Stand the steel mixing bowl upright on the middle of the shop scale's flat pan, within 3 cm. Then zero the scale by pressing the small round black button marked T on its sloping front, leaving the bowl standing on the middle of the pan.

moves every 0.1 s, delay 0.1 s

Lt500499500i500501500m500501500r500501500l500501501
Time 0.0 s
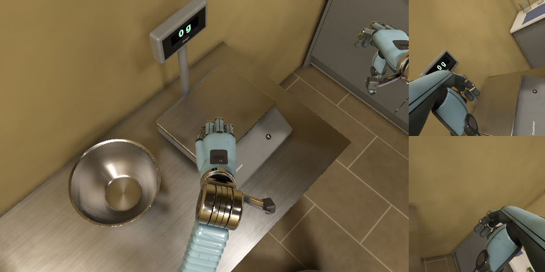C564 R594676380500600500502500600108t516523626i525655627m507655627r489656622l472656603e663652319 L510697331500600500498500400108t516477626i525345627m507345627r489344622l472344603e494710251

L494504495502499500500t500492502i500512500m500512500r500512500l500507503
L483510489505498501500t500490502l500509503
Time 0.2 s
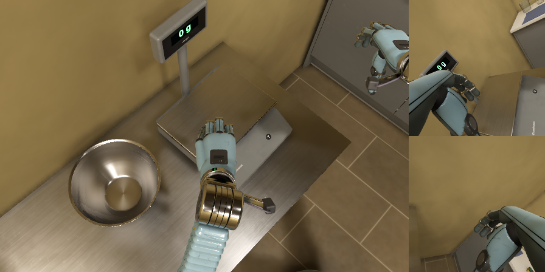C564 R594676381500600500502500600108t516523626i525655627m507655627r489656622l472656603e663652319 L509698330500600501498501400108t516475627i525348628m507348627r489347623l472346605e494712250

R500500499 L472516483509496501500t500489500i500512500m500512500r500512500l500512501
L466520479512495502500t500489500i500512500m500512500r500512500l500511499
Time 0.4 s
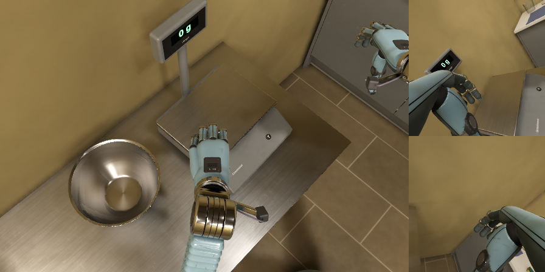C564 R594676381500600500502500600108t516523626i525655627m507655627r489656622l472656603e663652319 L505700328499600506500506400097t516470628i525356627m506356627r489355622l472353607e495715249

L464521477514494503500t500489499i500512500m500512500r500512500l500511499
L465521478514494503500t500493500i500512500m500512500r500512500l500511500
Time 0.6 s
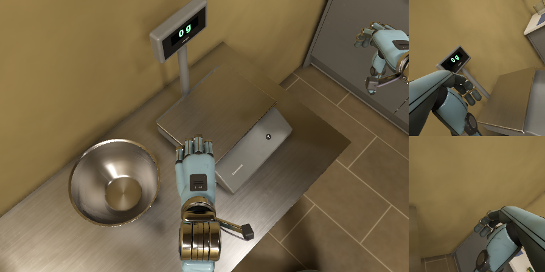C564 R594676380500600500502500600108t516523626i525655627m507655627r489656622l472656603e663652319 L496705324498599516504516401084t516463627i525363627m506363627r489362622l472361606e498726245

L467521479514494502500i500512500m500512500r500512500l500512500
L468520480515494502500i500512500m500512500r500512500l500512500
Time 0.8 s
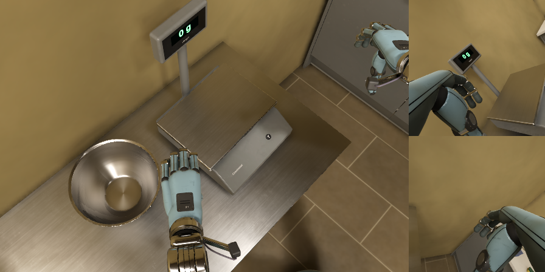C564 R594676380500600500502500600108t516523626i525655627m507655627r489656622l472656603e663652319 L487710319495595530509530405071t516460629i525372627m506372627r489371622l472370606e507742239

L469521480515493503500t500496498i500505500m500505500r500505500l500505500
L469522481514493503500t500493500i500505500m500505500r500505500l500504500
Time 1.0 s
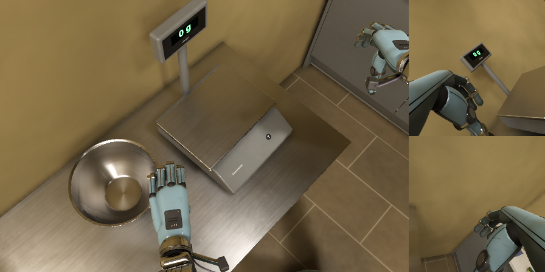C564 R594676380500600500502500600108t516523626i525655627m507655627r489656622l472656603e663652319 L479715315491591541513541410063t516457628i525379627m506378627r489378622l472376606e515751237

L468524481514494503500t500488500i500503500m500503500r500503500l500502500
L467527481515494502500t500488500
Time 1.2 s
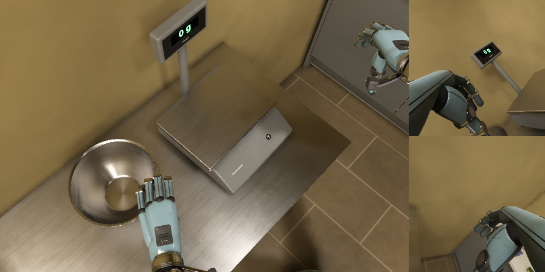C564 R594676380500600500502500600108t516523626i525655627m507655627r489656622l472656603e663652319 L474718312488587548516549414058t516454628i525379627m506379627r489379622l472377606e518755237

L467530483514494502500t500488499m500502500
L468532486512494502500t500498500i500503500m500502500e521516513
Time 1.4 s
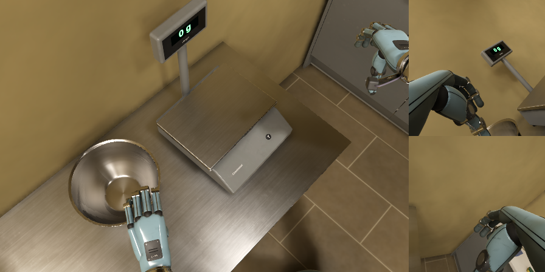C564 R594676380500600500502500600108t516523626i525655627m507655627r489656622l472656603e663652319 L466724309485581557519559421048t516446628i525381627m506381627r489381622l472378606e525760237

L474531492508496502500t500496500i500501500m500501500e513510513
L482529498503498501500t500496500i500503500m500502500e507505508
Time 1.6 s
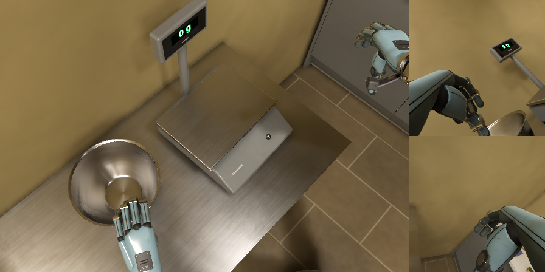C564 R594676380500600500502500600108t516523626i525655627m507655627r489656622l472656603e663652319 L459731307482575563521566428044t516442627i525383627m506382627r489381622l472378606e530764240

L490519500t500497500i500499500m500499500
L497507500
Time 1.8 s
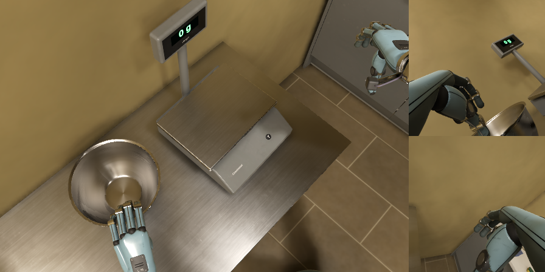C564 R594676380500600500502500600108t516523626i525655627m507655627r489656622l472656603e663652319 L455738307481574564521567429040t516439628i525384627m506383627r489381622l472378606e532765242

Lm500499500
L501499500
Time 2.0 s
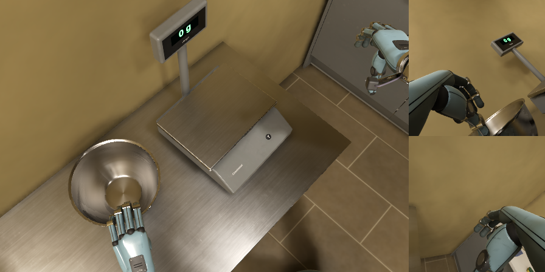C564 R594676380500600500502500600108t516523626i525655627m507655627r489656622l472656603e663652319 L455738307481574564521567429041t516440628i525382627m506382627r489381622l472378606e532765242

hold
hold
hold
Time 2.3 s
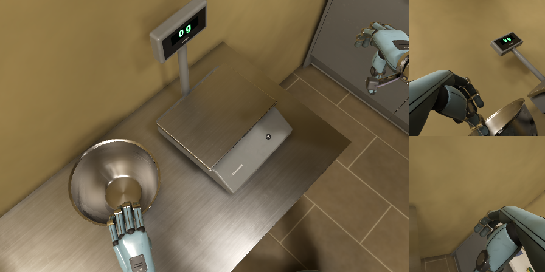C564 R594676380500600500502500600108t516523626i525655627m507655627r489656622l472656603e663652319 L455738307481574564521567429041t516440628i525382627m506382627r489381622l472378606e532765242

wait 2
L498509502t500496499i500505500m500505500r500505500l500505500
L496520506
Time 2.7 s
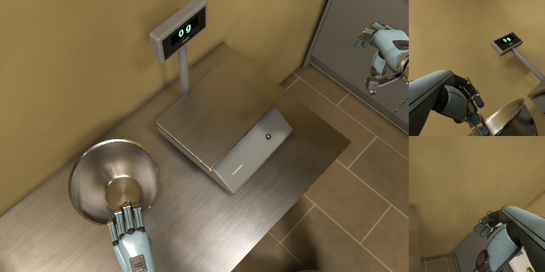C564 R594676380500600500502500600108t516523626i525655627m507655627r489656622l472656603e663652319 L455738307481575564521567429041t516440628i525382627m506382627r489381622l472378606e532765242

L495528509t500496499i500505500m500505500r500505500l500505500
L494533510t500495499i500505500m500505500r500505500l500505500
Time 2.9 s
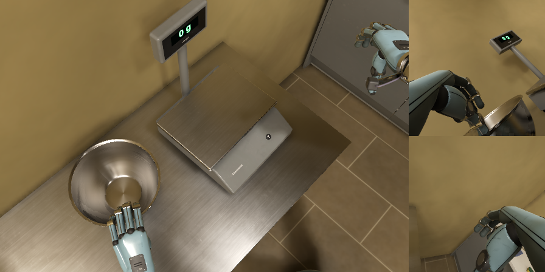C564 R594676380500600500502500600108t516523626i525655627m507655627r489656622l472656603e663652319 L454744308481574564521567429034t516436627i525386627m506386627r489385622l472382606e533766244

L494534510t500495501i500505500m500505500r500505500l500505500
L495531509t500495500i500505500m500505500r500505500l500505500
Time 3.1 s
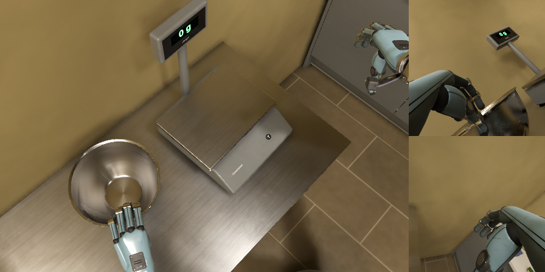C564 R594676380500600500502500600108t516523626i525655627m507655627r489656622l472656603e663652319 L453752311481574564521567429028t516434626i525389627m506388627r489388622l472385606e534767246

L496524506t500496501i500505500m500505500r500505500l500505500
L497517504t500501500i500505500m500505500r500505500l500505500
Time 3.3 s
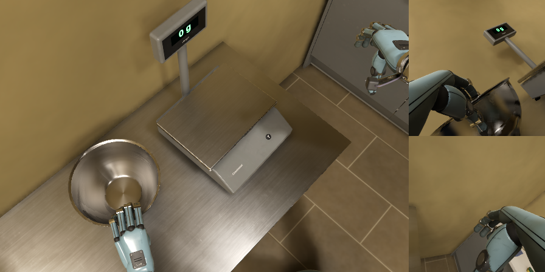C564 R594676380500600500502500600108t516523626i525655627m507655627r489656622l472656603e663652319 L451758313481574564521567429022t517430627i525392627m506391627r489391622l472388606e535767247

L498508502t500503499i500505500m500505500r500505500l500505500
L500502501i500505500m500505500r500505500l500505500
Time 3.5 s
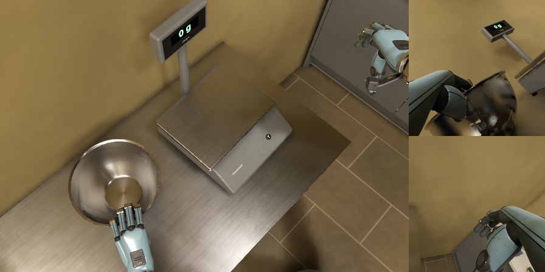C564 R594676380500600500502500600108t516523626i525655627m507655627r489656622l472656603e663652319 L451761313481574564521567429019t516430627i525395627m506395627r489394622l472391606e535767248

Li500505500m500505500r500505500l500505500
Li500505500m500505500r500505500l500505500
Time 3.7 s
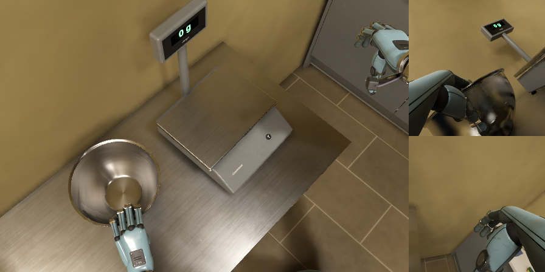C564 R594676380500600500502500600108t516523626i525655627m507655627r489656622l472656603e663652319 L451762314481574564521567429018t516432628i525397627m506397627r489396623l472394606e535767248

Li500505500m500505500r500505500l500505500
Rt507504501i500504499m500501500 Li500499500m500505500r500505500l500505500
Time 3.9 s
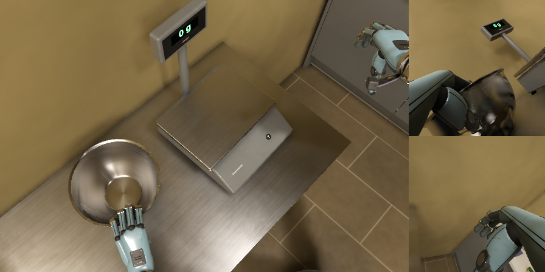C564 R594676380500600500502500600108t516523626i525655627m507655627r489656622l472656603e663652319 L451761314481574564521567429015t517432626i525401628m506401627r489400623l472398606e535767248

Rt536527500i501518492m500513499r500505499 Lm500505500r500505500l500505500
Rt560558483i502532480m499537490r498520493l496505495 Lt500496502i500501500m500499500r500505500l500501500
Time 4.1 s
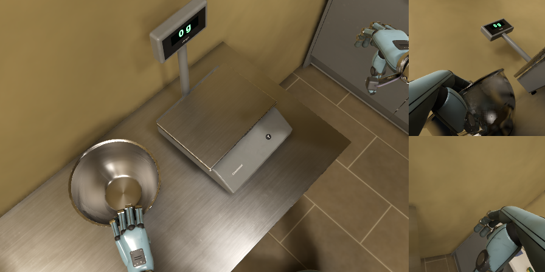C564 R594676380500600500502500600108t520525627i525658627m507656627r489656622l472656603e663652319 L451761314481575564521567429014t516433626i525401628m506404627r489403623l472400606e535767248

Rt555583457i503539468m498545482r495533484l491510489 Lt500494500i500504500m500498500r500502500l501501500
Rt516588438i503531468m498545469r493538476l486517478 Lt500493499i500505500m500499500l501501500
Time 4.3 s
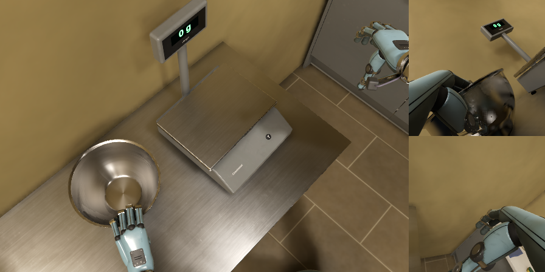C564 R594676380500600500502500600108t551546627i526673619m506671626r488663621l471657602e663652319 L451761314481575564521567429013t516433627i525400628m506405627r489405622l472401606e535767248

Rt484565450r494529475l487517477 Lt500494498i500504500m500502500r500503500l500501500
Rt480532475m500510488r497512486l492508488 Lr500504500
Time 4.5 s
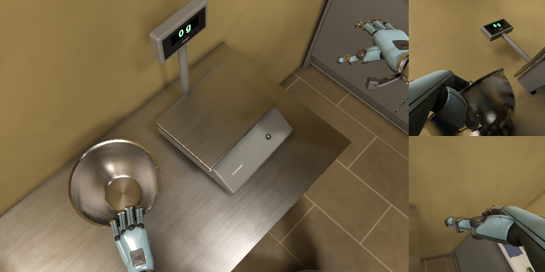C564 R594676380500600500502500600079t585604589i528698597m505703610r484689608l465663596e663652319 L451761314481575564521567429008t516428627i525403628m506403627r489406622l473401606e535767248

Rt490508495i501500500m500499500r499504492l497502496
Rt493499506i502492512m500471526r500488514l499499501 Li499502499
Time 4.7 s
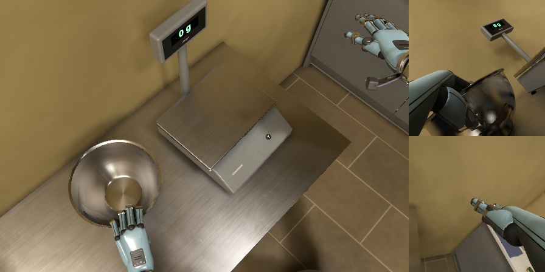C564 R594676380500600500502500600057t566635564i529704588m505715597r481702594l457673583e663652319 L451761314481575564521567429004t516425626i525404628m506405627r489408622l472402606e535767248

Rt489493515i502477528m500399537r504428539l503470523
Rt480488519i503472531m501358491r508370512l515415521
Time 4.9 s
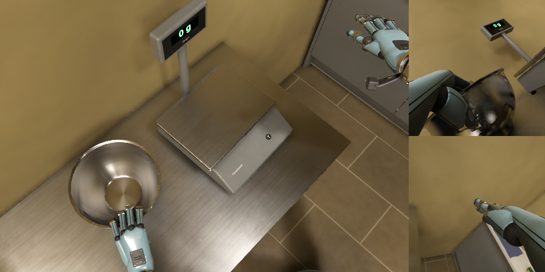C564 R594676380500600500502500600047t562635568i530699595m505698614r481696601l457669588e663652319 L451761314481575564521567429004t516425626i525405628m506405627r489410622l472402606e535767247

Rt476486514i502477522m501385448r509374456l521392482
Rt482489510m501446441r505428436l515421448
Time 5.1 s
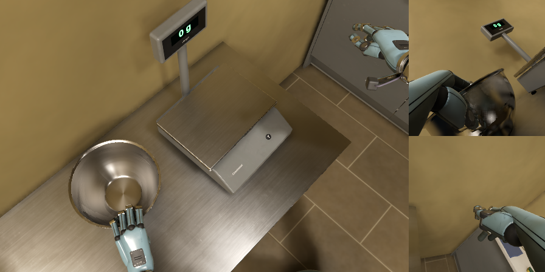C564 R594676380500600500502500600000t550628581i532680617m505588620r488599625l469612615e663652319 L451761314481575564521567429004t516425626i525405627m506405627r489410622l472402606e535767248

Rt489495501i499490507r502481458l508471451
Rt497497501m500498491r500498489l504497477
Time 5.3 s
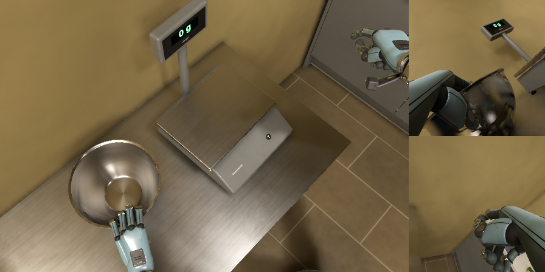C564 R594676380500600500502500600000t539622585i533673622m506564581r490560578l476560581e663652319 L451761314481575564521567429004t516425626i525405627m506405627r489410622l472402606e535767248

Rt498499500m500500493r500500497l501500494
Rr500500497l501499496
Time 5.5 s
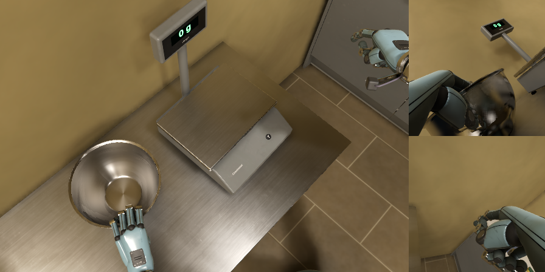C564 R594676380500600500502500600000t535620585i532668626m506562574r491558568l478558560e663652319 L451761314481575564521567429004t516425626i525405627m506405627r489410622l472402606e535767248

Rr500500497l500500498 L501495500t500494498i500504499m500502499l500501500
Rr500500497 L502484501t501488495i499508497m500504498
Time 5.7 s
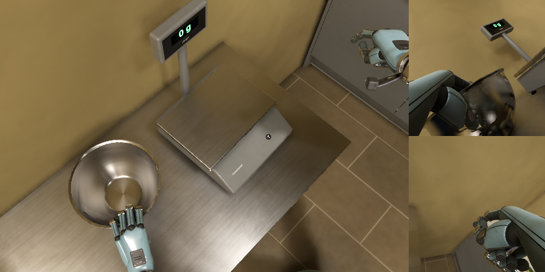C564 R594676380500600500502500600000t535619586i531667627m506563570r491558567l479558558e663652319 L451761314481575564521567429004t516425626i525405627m506405627r489410622l472402606e535767248

L505472503t501485494i498510497m500505498e498499503
Rr500501498 L512462508l500502499
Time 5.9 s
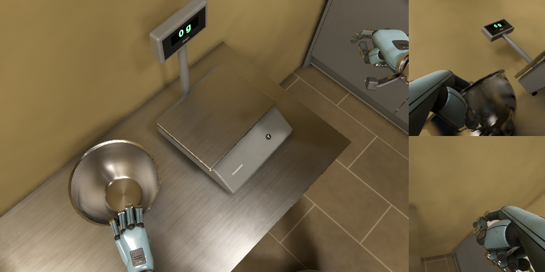C564 R594676380500600500502500600000t534619586i531667627m506562569r491558565l479558557e663652319 L451759314481575564522566428002t516424626i525406627m506407626r489410622l472402606e535767247

L518456512
L521460513
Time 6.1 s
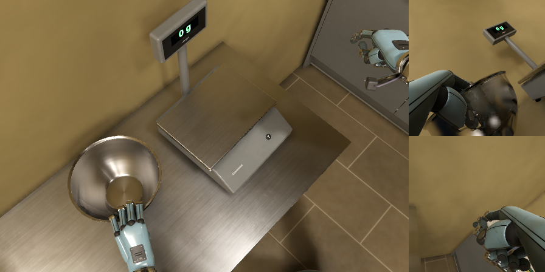C564 R594676380500600500502500600000t534619586i531667627m506562569r491558564l479558557e663652319 L453751316481575563522566428000t516423625i524406627m506410625r489410622l472402607e534767248

L519470512
L511485507l501502500
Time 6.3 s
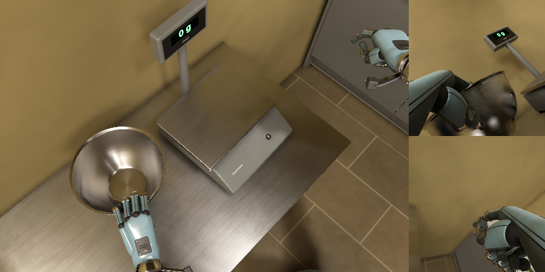C564 R594676380500600500502500600000t534619586i531667627m506562569r491558563l479558557e663652319 L458742318481576563522566428000t516423625i524406627m506410625r489410622l472402606e535767248

hold
hold
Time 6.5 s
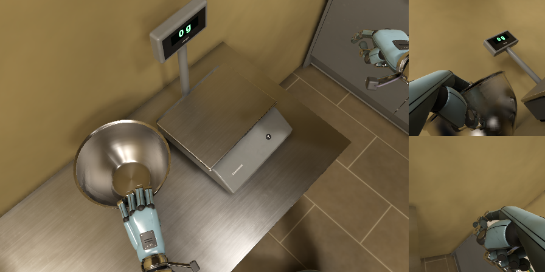C564 R594676381500600500502500600000t534619586i531667627m506562569r491558563l479558557e663652319 L460739320481575563522566428000t516423626i524406627m506410626r489410622l472402606e535767249

L500499499502500501500
hold
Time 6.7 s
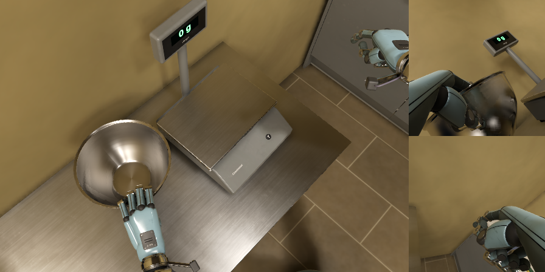C564 R594676380500600500502500600000t534619586i531667627m506562569r491558563l479558557e663652319 L460739320481575563522566428000t516423626i524406627m506410626r489410622l472402607e535767249

hold
L508486504502503501500
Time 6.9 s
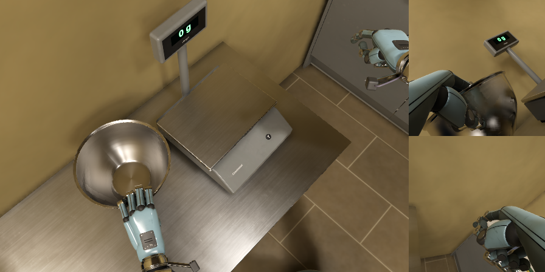C564 R594676380500600500502500600000t534619586i531667627m506562569r491558563l479558557e663652319 L460739320481575564522566428000t516423626i524406627m506410626r489410622l472402607e535768249

L516474510502506501500
L524470516501508502500e491495508
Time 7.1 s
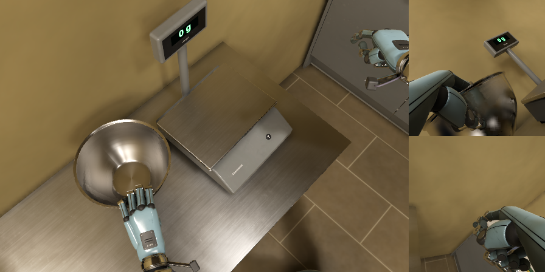C564 R594676380500600500502500600000t534619586i531667627m506562569r491558563l479558557e663652319 L461737321482575564521567428000t516423626i524406627m506410626r489410622l472403607e535767249

L529473520501510501500e492495511
L533481523502512501500e495497511
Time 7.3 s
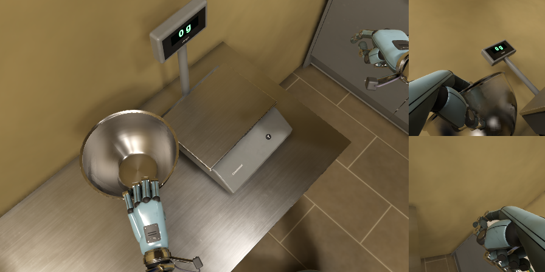C564 R594676380500600500502500600000t534619586i531667627m506562569r491558563l479558557e663652319 L468730326487575565514567427000t516423626i524406627m506410626r489410622l472403607e531765252

L534489523502513501500e499499511
L534494524502513500500e501500512
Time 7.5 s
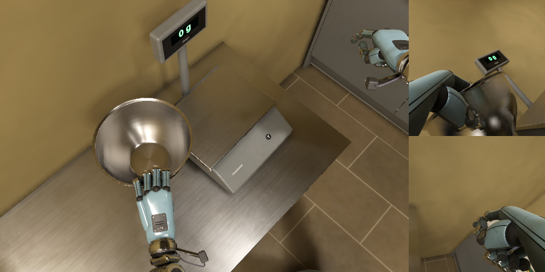C564 R594676381500600500502500600000t534619586i531667627m506562569r491558563l479558557e663652319 L476726331493574567507567426000t516423626i524406627m506410626r489410622l472403607e531765254

L534496525502513500500e501499513
L534498526501514501500e502499515
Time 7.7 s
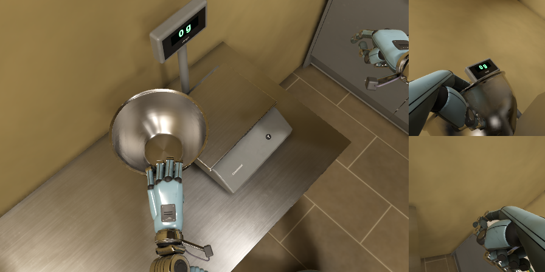C564 R594676380500600500502500600000t534619586i531667627m506562569r491558563l479558557e663652319 L484725337500574567500567426000t516423626i524406627m506410626r489410622l472403607e531765257

L533499527501514501500
L532500529502513500500
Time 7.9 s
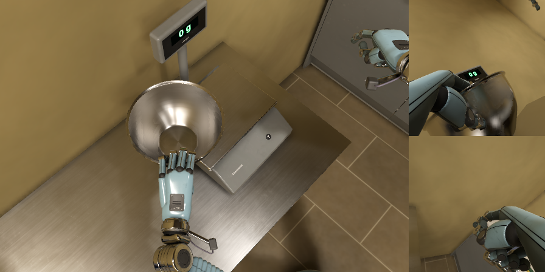C564 R594676380500600500502500600000t534619586i531667627m506562569r491558563l479558557e663652319 L489725341505574567494567426000t516423626i524406627m506410626r489410622l472403607e531765258

L532501531502512500500
L532501533502510500500
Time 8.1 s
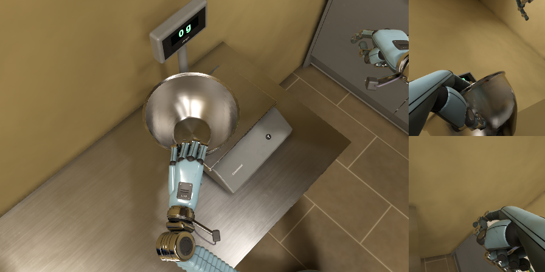C564 R594676380500600500502500600000t534619586i531667627m506562569r491558563l479558557e663652319 L499726349513574566485567428000t516423626i524406627m506410626r489410622l472402607e532764264

L531503533502508501500
L526511528501505501500
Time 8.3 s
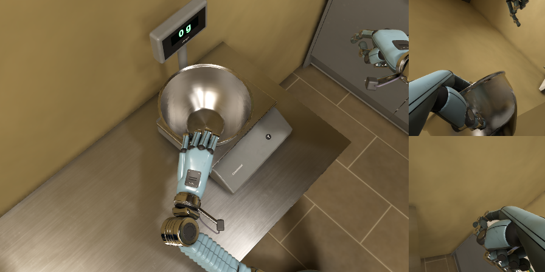C564 R594676381500600500502500600000t534619586i531667627m506562569r491558563l479558557e663652319 L506726357518574565480568429000t516423626i524406627m506410626r489410622l472403607e534764268

L519517520501502500500
L510518510e516507505
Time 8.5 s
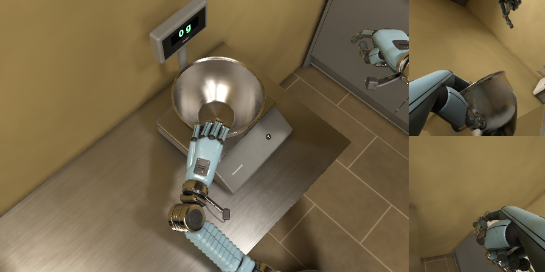C564 R594676381500600500502500600000t534619586i531667627m506562569r491558563l479558557e663652319 L512730362519574564477567430000t516423626i524406627m506410626r489410622l472402607e537765270

L502516503
R501499499 L499509500
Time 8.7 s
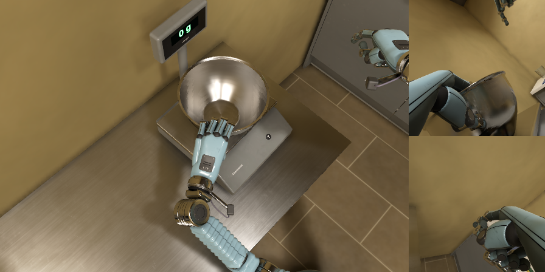C564 R594676381500600500502500600000t534619586i531667627m506562569r491558563l479558557e663652319 L513734364520574565477568430000t516423625i524406627m506410626r489410622l472402607e540767271

hold
hold
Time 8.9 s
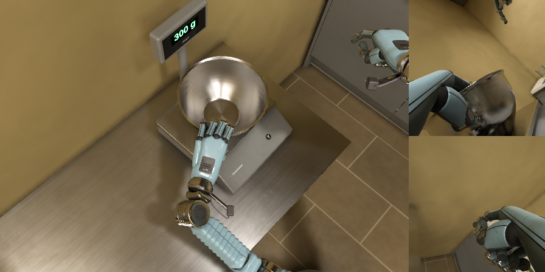C564 R594676380500600500502500600000t534619586i531667627m506562569r491558563l479558557e663652319 L513735364520573565477568430000t516423625i524406627m506409626r489410622l472403607e540767270

hold
R496514495500497500500 L501501499499500499500t500494498i499505499l500501500
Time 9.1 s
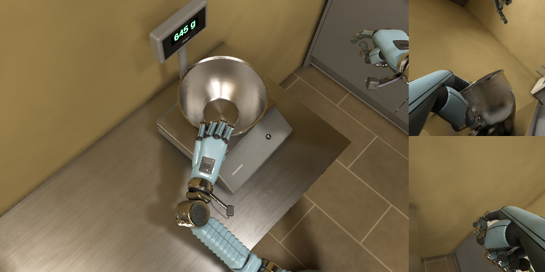C564 R594676380500600500502500600000t534619586i531667627m506562569r491558563l479558557e663652319 L513735364520573565477568430000t516422625i524406627m506409626r489410622l472403606e540767270

R491528489500494500500 Lt500501500i500501500m500501500l499500500
R489538486499490500500 L501500500500500500500t500502501i500498500m500498500r500498500l500497500
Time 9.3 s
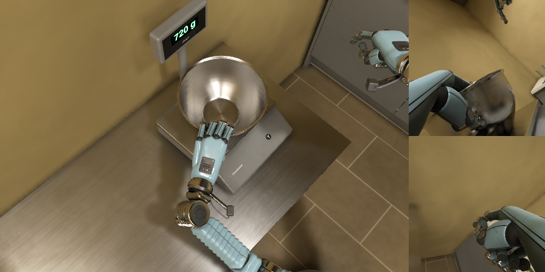C564 R593678380500600500500500600000t534619586i531667627m506562569r491558563l479558557e664653320 L513735364520574565478568430000t516423625i524405627m506409626r489410623l472403606e540767270

R487544484499487500500 Lt500504501i500496500m500495500r500495500l500496500
R486547482499486500500 Lt500512501i500487500m500484501r500490500l500487501
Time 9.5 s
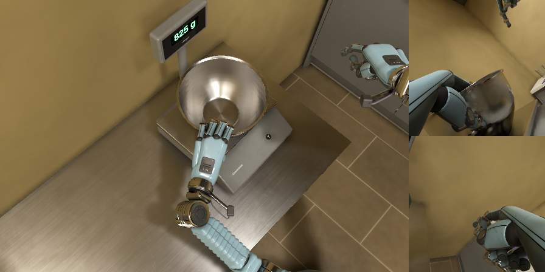C564 R591687377500600500493500600000t534619586i531667627m506562569r491558563l479558557e667657322 L513735364520574565478568430001t516424626i524404628m506409626r489410623l472402607e540767270

R485547482499485500500 L500497499t500517501i501482500m500478501r500475500l500481500
R485547482499484500500 L500484494t500513501i501475498m500483501l500483500
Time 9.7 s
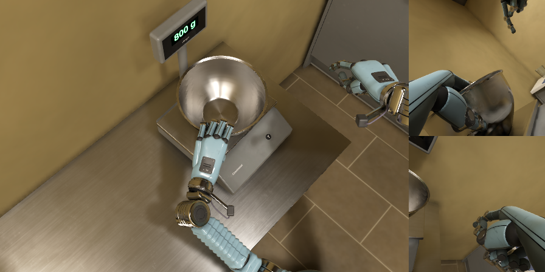C564 R587700372501600499480501598000t534619586i531667627m506562569r491558563l479558557e670665325 L513735364520574565478568430016t516430627i524396628m507399626r489403623l472394607e540767270

R486547482499483500500 L500470488t500505501i500485499m500487500l500488499
R486546483498483500500 L500459483i500495500r500493499
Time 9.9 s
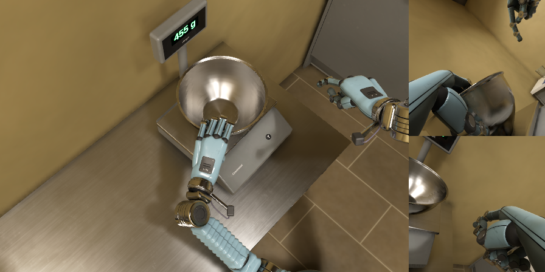C564 R584708369501600499471501596000t534619586i531667627m506562569r491558563l479558557e671667326 L513733363520574565478568430035t516439627i525385628m506388627r489388623l472384607e539766270

R485547484498484500500 L499453480i500503500m500496500r500497500l500497499e478487502
R484548485499486500500 L494455473e476485500
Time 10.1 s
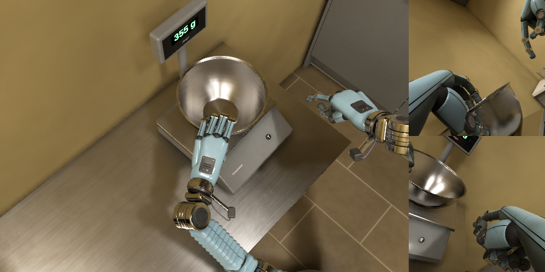C564 R580721364502600498456503590000t534619586i531667627m506562569r491558563l479558557e673676328 L513721358520574565478568430043t516441630i525379627m507383627r489382622l472379607e532763270

R484548487499488500500 L491461467t500499498i500502500
R484547490499491500500 L490468465
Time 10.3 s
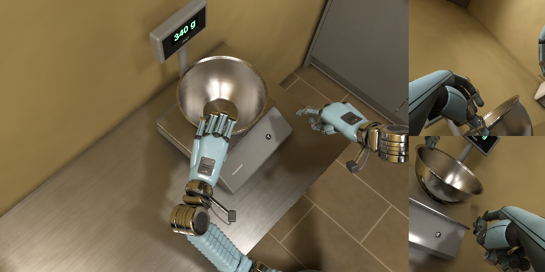C564 R577729362502600498449503586000t534619586i531667627m506562569r491558563l479558557e673680329 L512714354520574565478567430042t516440628i525381627m507382627r489381622l472378606e529761270

R485545494500494501500 L490475469
R486538499 L494486482
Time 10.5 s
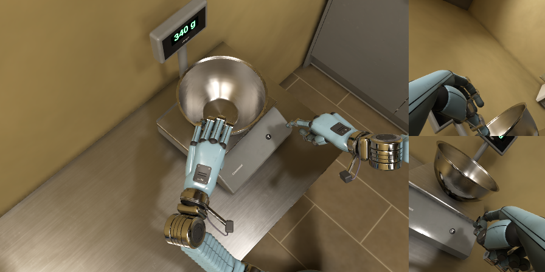C564 R574739360503600497442504582000t534619586i531667627m506562569r491558563l479558557e671686330 L509706346520574565478568430041t516440628i525382627m507382627r489381623l472378606e524758268

R489528503
R495516503 L500500500
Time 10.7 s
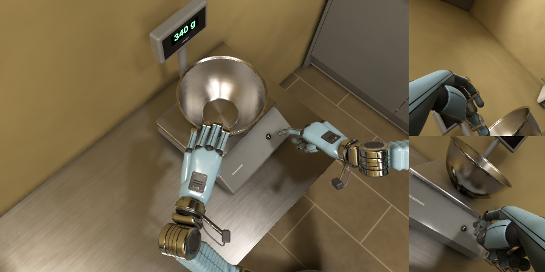C564 R570750359502600497440504580000t534619586i531667627m506562569r491558563l479558557e667694330 L507703342520574565478568430041t516440628i525382627m507382627r489381623l472378606e521756266

R499504502500500500500
hold
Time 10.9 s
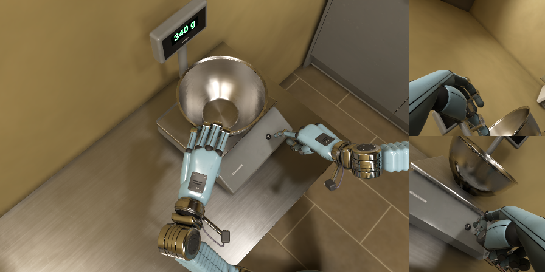C564 R569753360502600497440504580000t534619586i531667627m506562569r491558563l479558557e667694330 L507703342520574565478568430041t516440628i525382627m507382627r489381623l472378606e521756266

hold
hold
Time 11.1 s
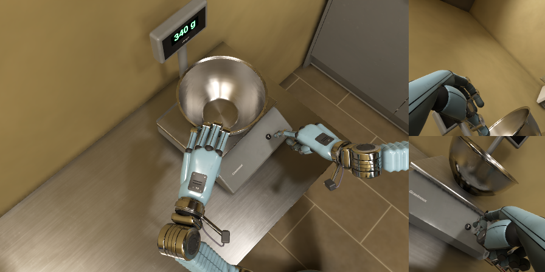C564 R569752360502600497440504580000t534619586i531667627m506562569r491558563l479558557e667694330 L507703342520574565478568430041t516440628i525382627m507382627r489381623l472378606e521756266

hold
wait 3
R498506502
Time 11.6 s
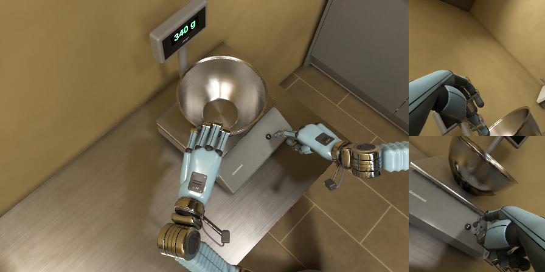C564 R569752360502600497440504580000t534619586i531667627m506562569r491558563l479558557e667694330 L507703342520574565478568430041t516440628i525382627m507382627r489381623l472378606e521756266

R495513504 L500500499
R494514505
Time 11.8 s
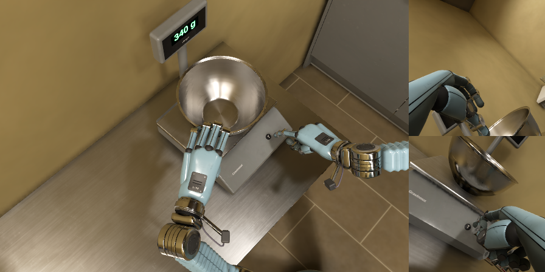C564 R568754361502600497440504580000t534619586i531667627m506562569r491558563l479558557e665696330 L507703342520574565478568430041t516440628i525382627m507382627r489381623l472378606e521756266

R494512505
R495510504
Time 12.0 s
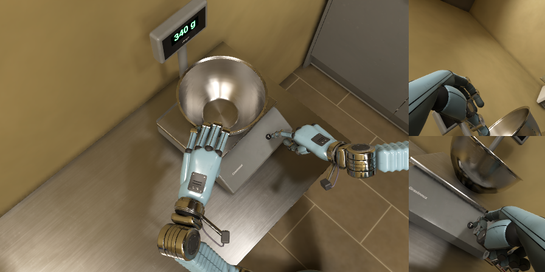C564 R567757362502600497440504580000t534619586i531667627m506562569r491558563l479558557e665697330 L507703342520574565478568430041t516440628i525382627m507382627r489381623l472378606e521756266

R497509503
R497507502
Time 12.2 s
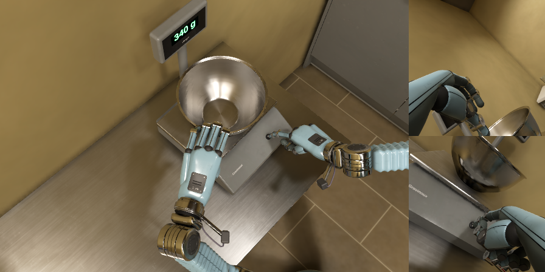C564 R566759363502600497440504580000t534619586i531667627m506562569r491558563l479558557e663699330 L507703342520574565478568430041t516440628i525382627m507382627r489381623l472378606e521756266

R498505501
R499505501i501501500
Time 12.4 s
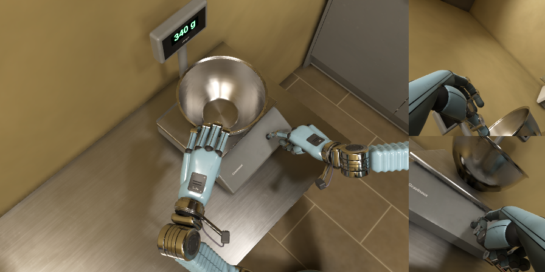C564 R565760363502600498440503580000t534619586i531665627m506562569r491558563l479558557e662700330 L508703341520574565478568430041t516440628i525382627m507382627r489381623l472378606e521756266

Ri501501500
hold
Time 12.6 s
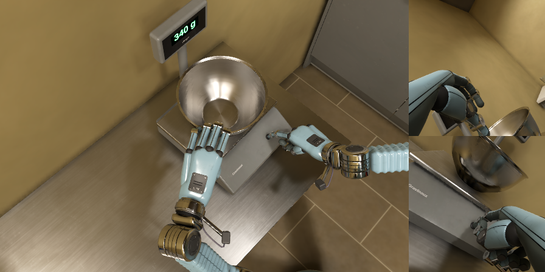C564 R565760364501600498440502580000t534619586i531665628m506562569r491558563l479558557e663700330 L508703341520574565478568430041t516440628i525382627m507382627r489381623l472378606e521756266

Ri502503499
R501503500
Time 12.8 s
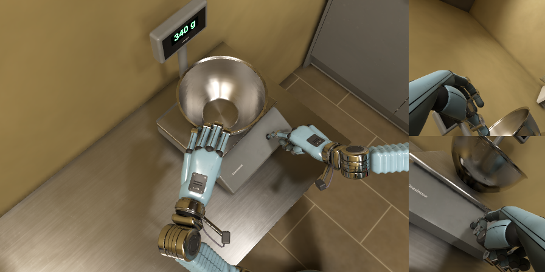C564 R565760364500600498440502580000t534619586i531665628m506562569r491558563l479558557e663700330 L508703341520574565478568430041t516440628i525382627m507382627r489381623l472378606e521756266

R505494496i502504498e503495501
R509481492e509489501
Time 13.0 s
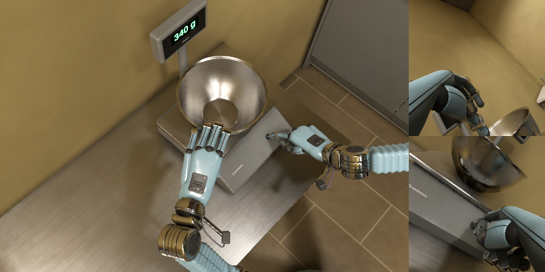C564 R566760363501600498440502580000t534619586i532666628m506562569r491558563l479558557e664700330 L507703341520574565478568430041t516440628i525382627m507382627r489381623l472378606e521756266

R513468488
R517462484i499499500
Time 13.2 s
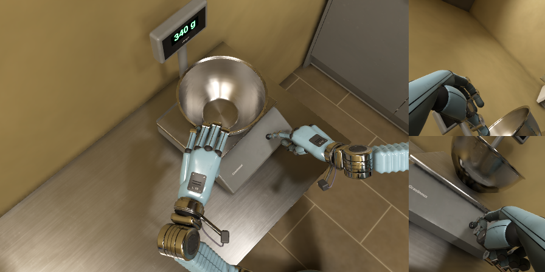C564 R567755361502600497440503580000t534619586i533668627m506562569r491558563l479558557e667696330 L507703342520574565478568430041t516440628i525382627m507382627r489381623l472378606e521756266

R518461483
R518460484
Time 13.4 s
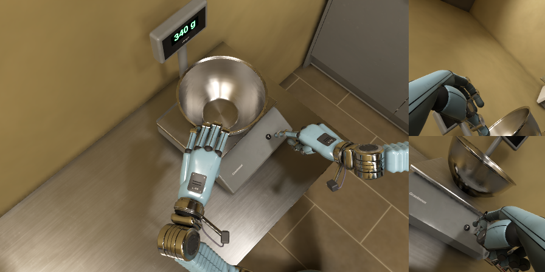C564 R570748358502600498440503580000t534619586i533668627m506562569r491558563l479558557e669693330 L507703341520574565478568430041t516440628i525382627m507382627r489381623l472378606e521756266

R518459484 L500500500
R518460484
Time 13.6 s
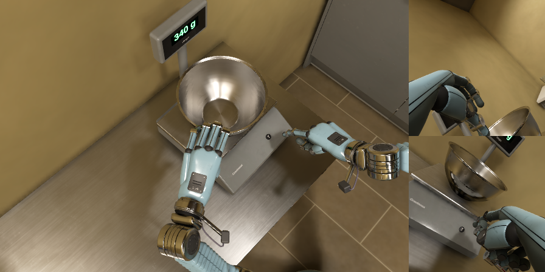C564 R574740355502600498440503580000t534619586i532667627m506562569r491558563l479558557e673687330 L507703342520574565478568430041t516440628i525382627m507382627r489381623l472378606e521756266

R516466486
R512473488
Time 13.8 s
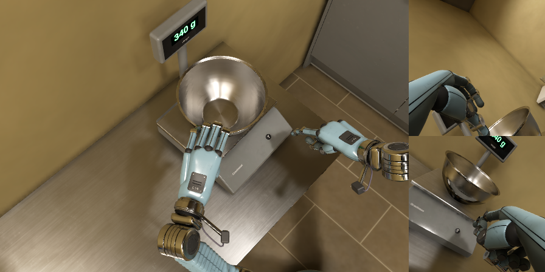C564 R578731352502600498440503580000t534619586i532667627m506562569r491558563l479558557e677682329 L507703342520574565478568430041t516440628i525382627m507382627r489381623l472378606e521756266

R507484493
R503494498
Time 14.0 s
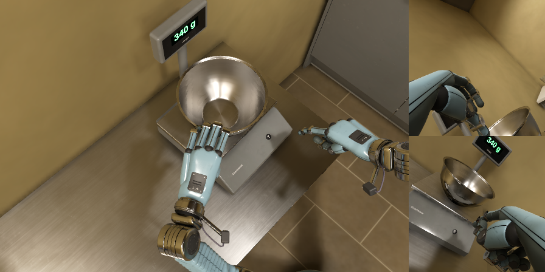C564 R581724348502600497440503580000t534619586i532667627m506562569r491558563l479558557e679677327 L507703342520574565478568430041t516440628i525382627m507382627r489381623l472378606e521756266

hold
hold
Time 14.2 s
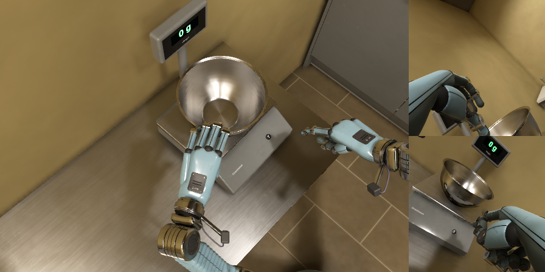C564 R581724348502600497440504580000t534619586i532667627m506562569r491558563l479558557e680677327 L507703342520574565478568430041t516440628i525382627m507382627r489381623l472378606e521756266

hold
hold
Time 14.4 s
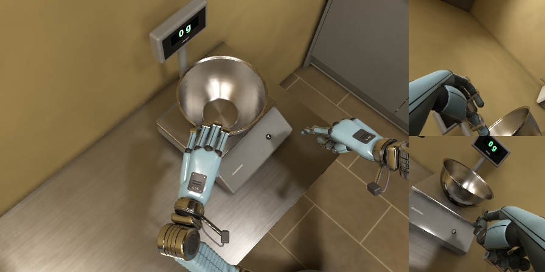C564 R581724348502600497440504580000t534619586i532667627m506562569r491558563l479558557e680677327 L507703342520574565478568430041t516440628i525382627m507382627r489381623l472378606e521756266

hold
hold
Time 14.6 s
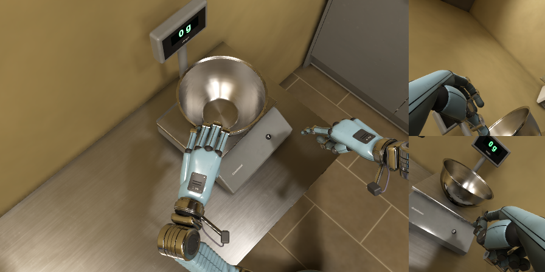C564 R581724348502600497440504580000t534619586i532667627m506562569r491558563l479558557e680677327 L507703342520574565478568430041t516440628i525382627m507382627r489381623l472378606e521756266

hold
hold
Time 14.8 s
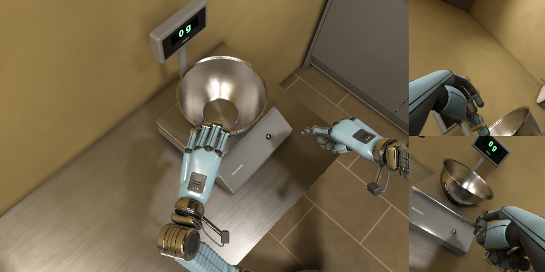C564 R581724348502600497440504580000t534619586i532667627m506562569r491558563l479558557e680677327 L507703342520574565478568430041t516440628i525382627m507382627r489381623l472378606e521756266

hold
hold
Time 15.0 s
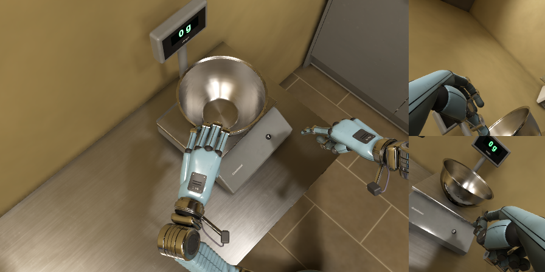C564 R581724348502600497440504580000t534619586i532667627m506562569r491558563l479558557e680677327 L507703342520574565478568430041t516440628i525382627m507382627r489381623l472378606e521756266

done
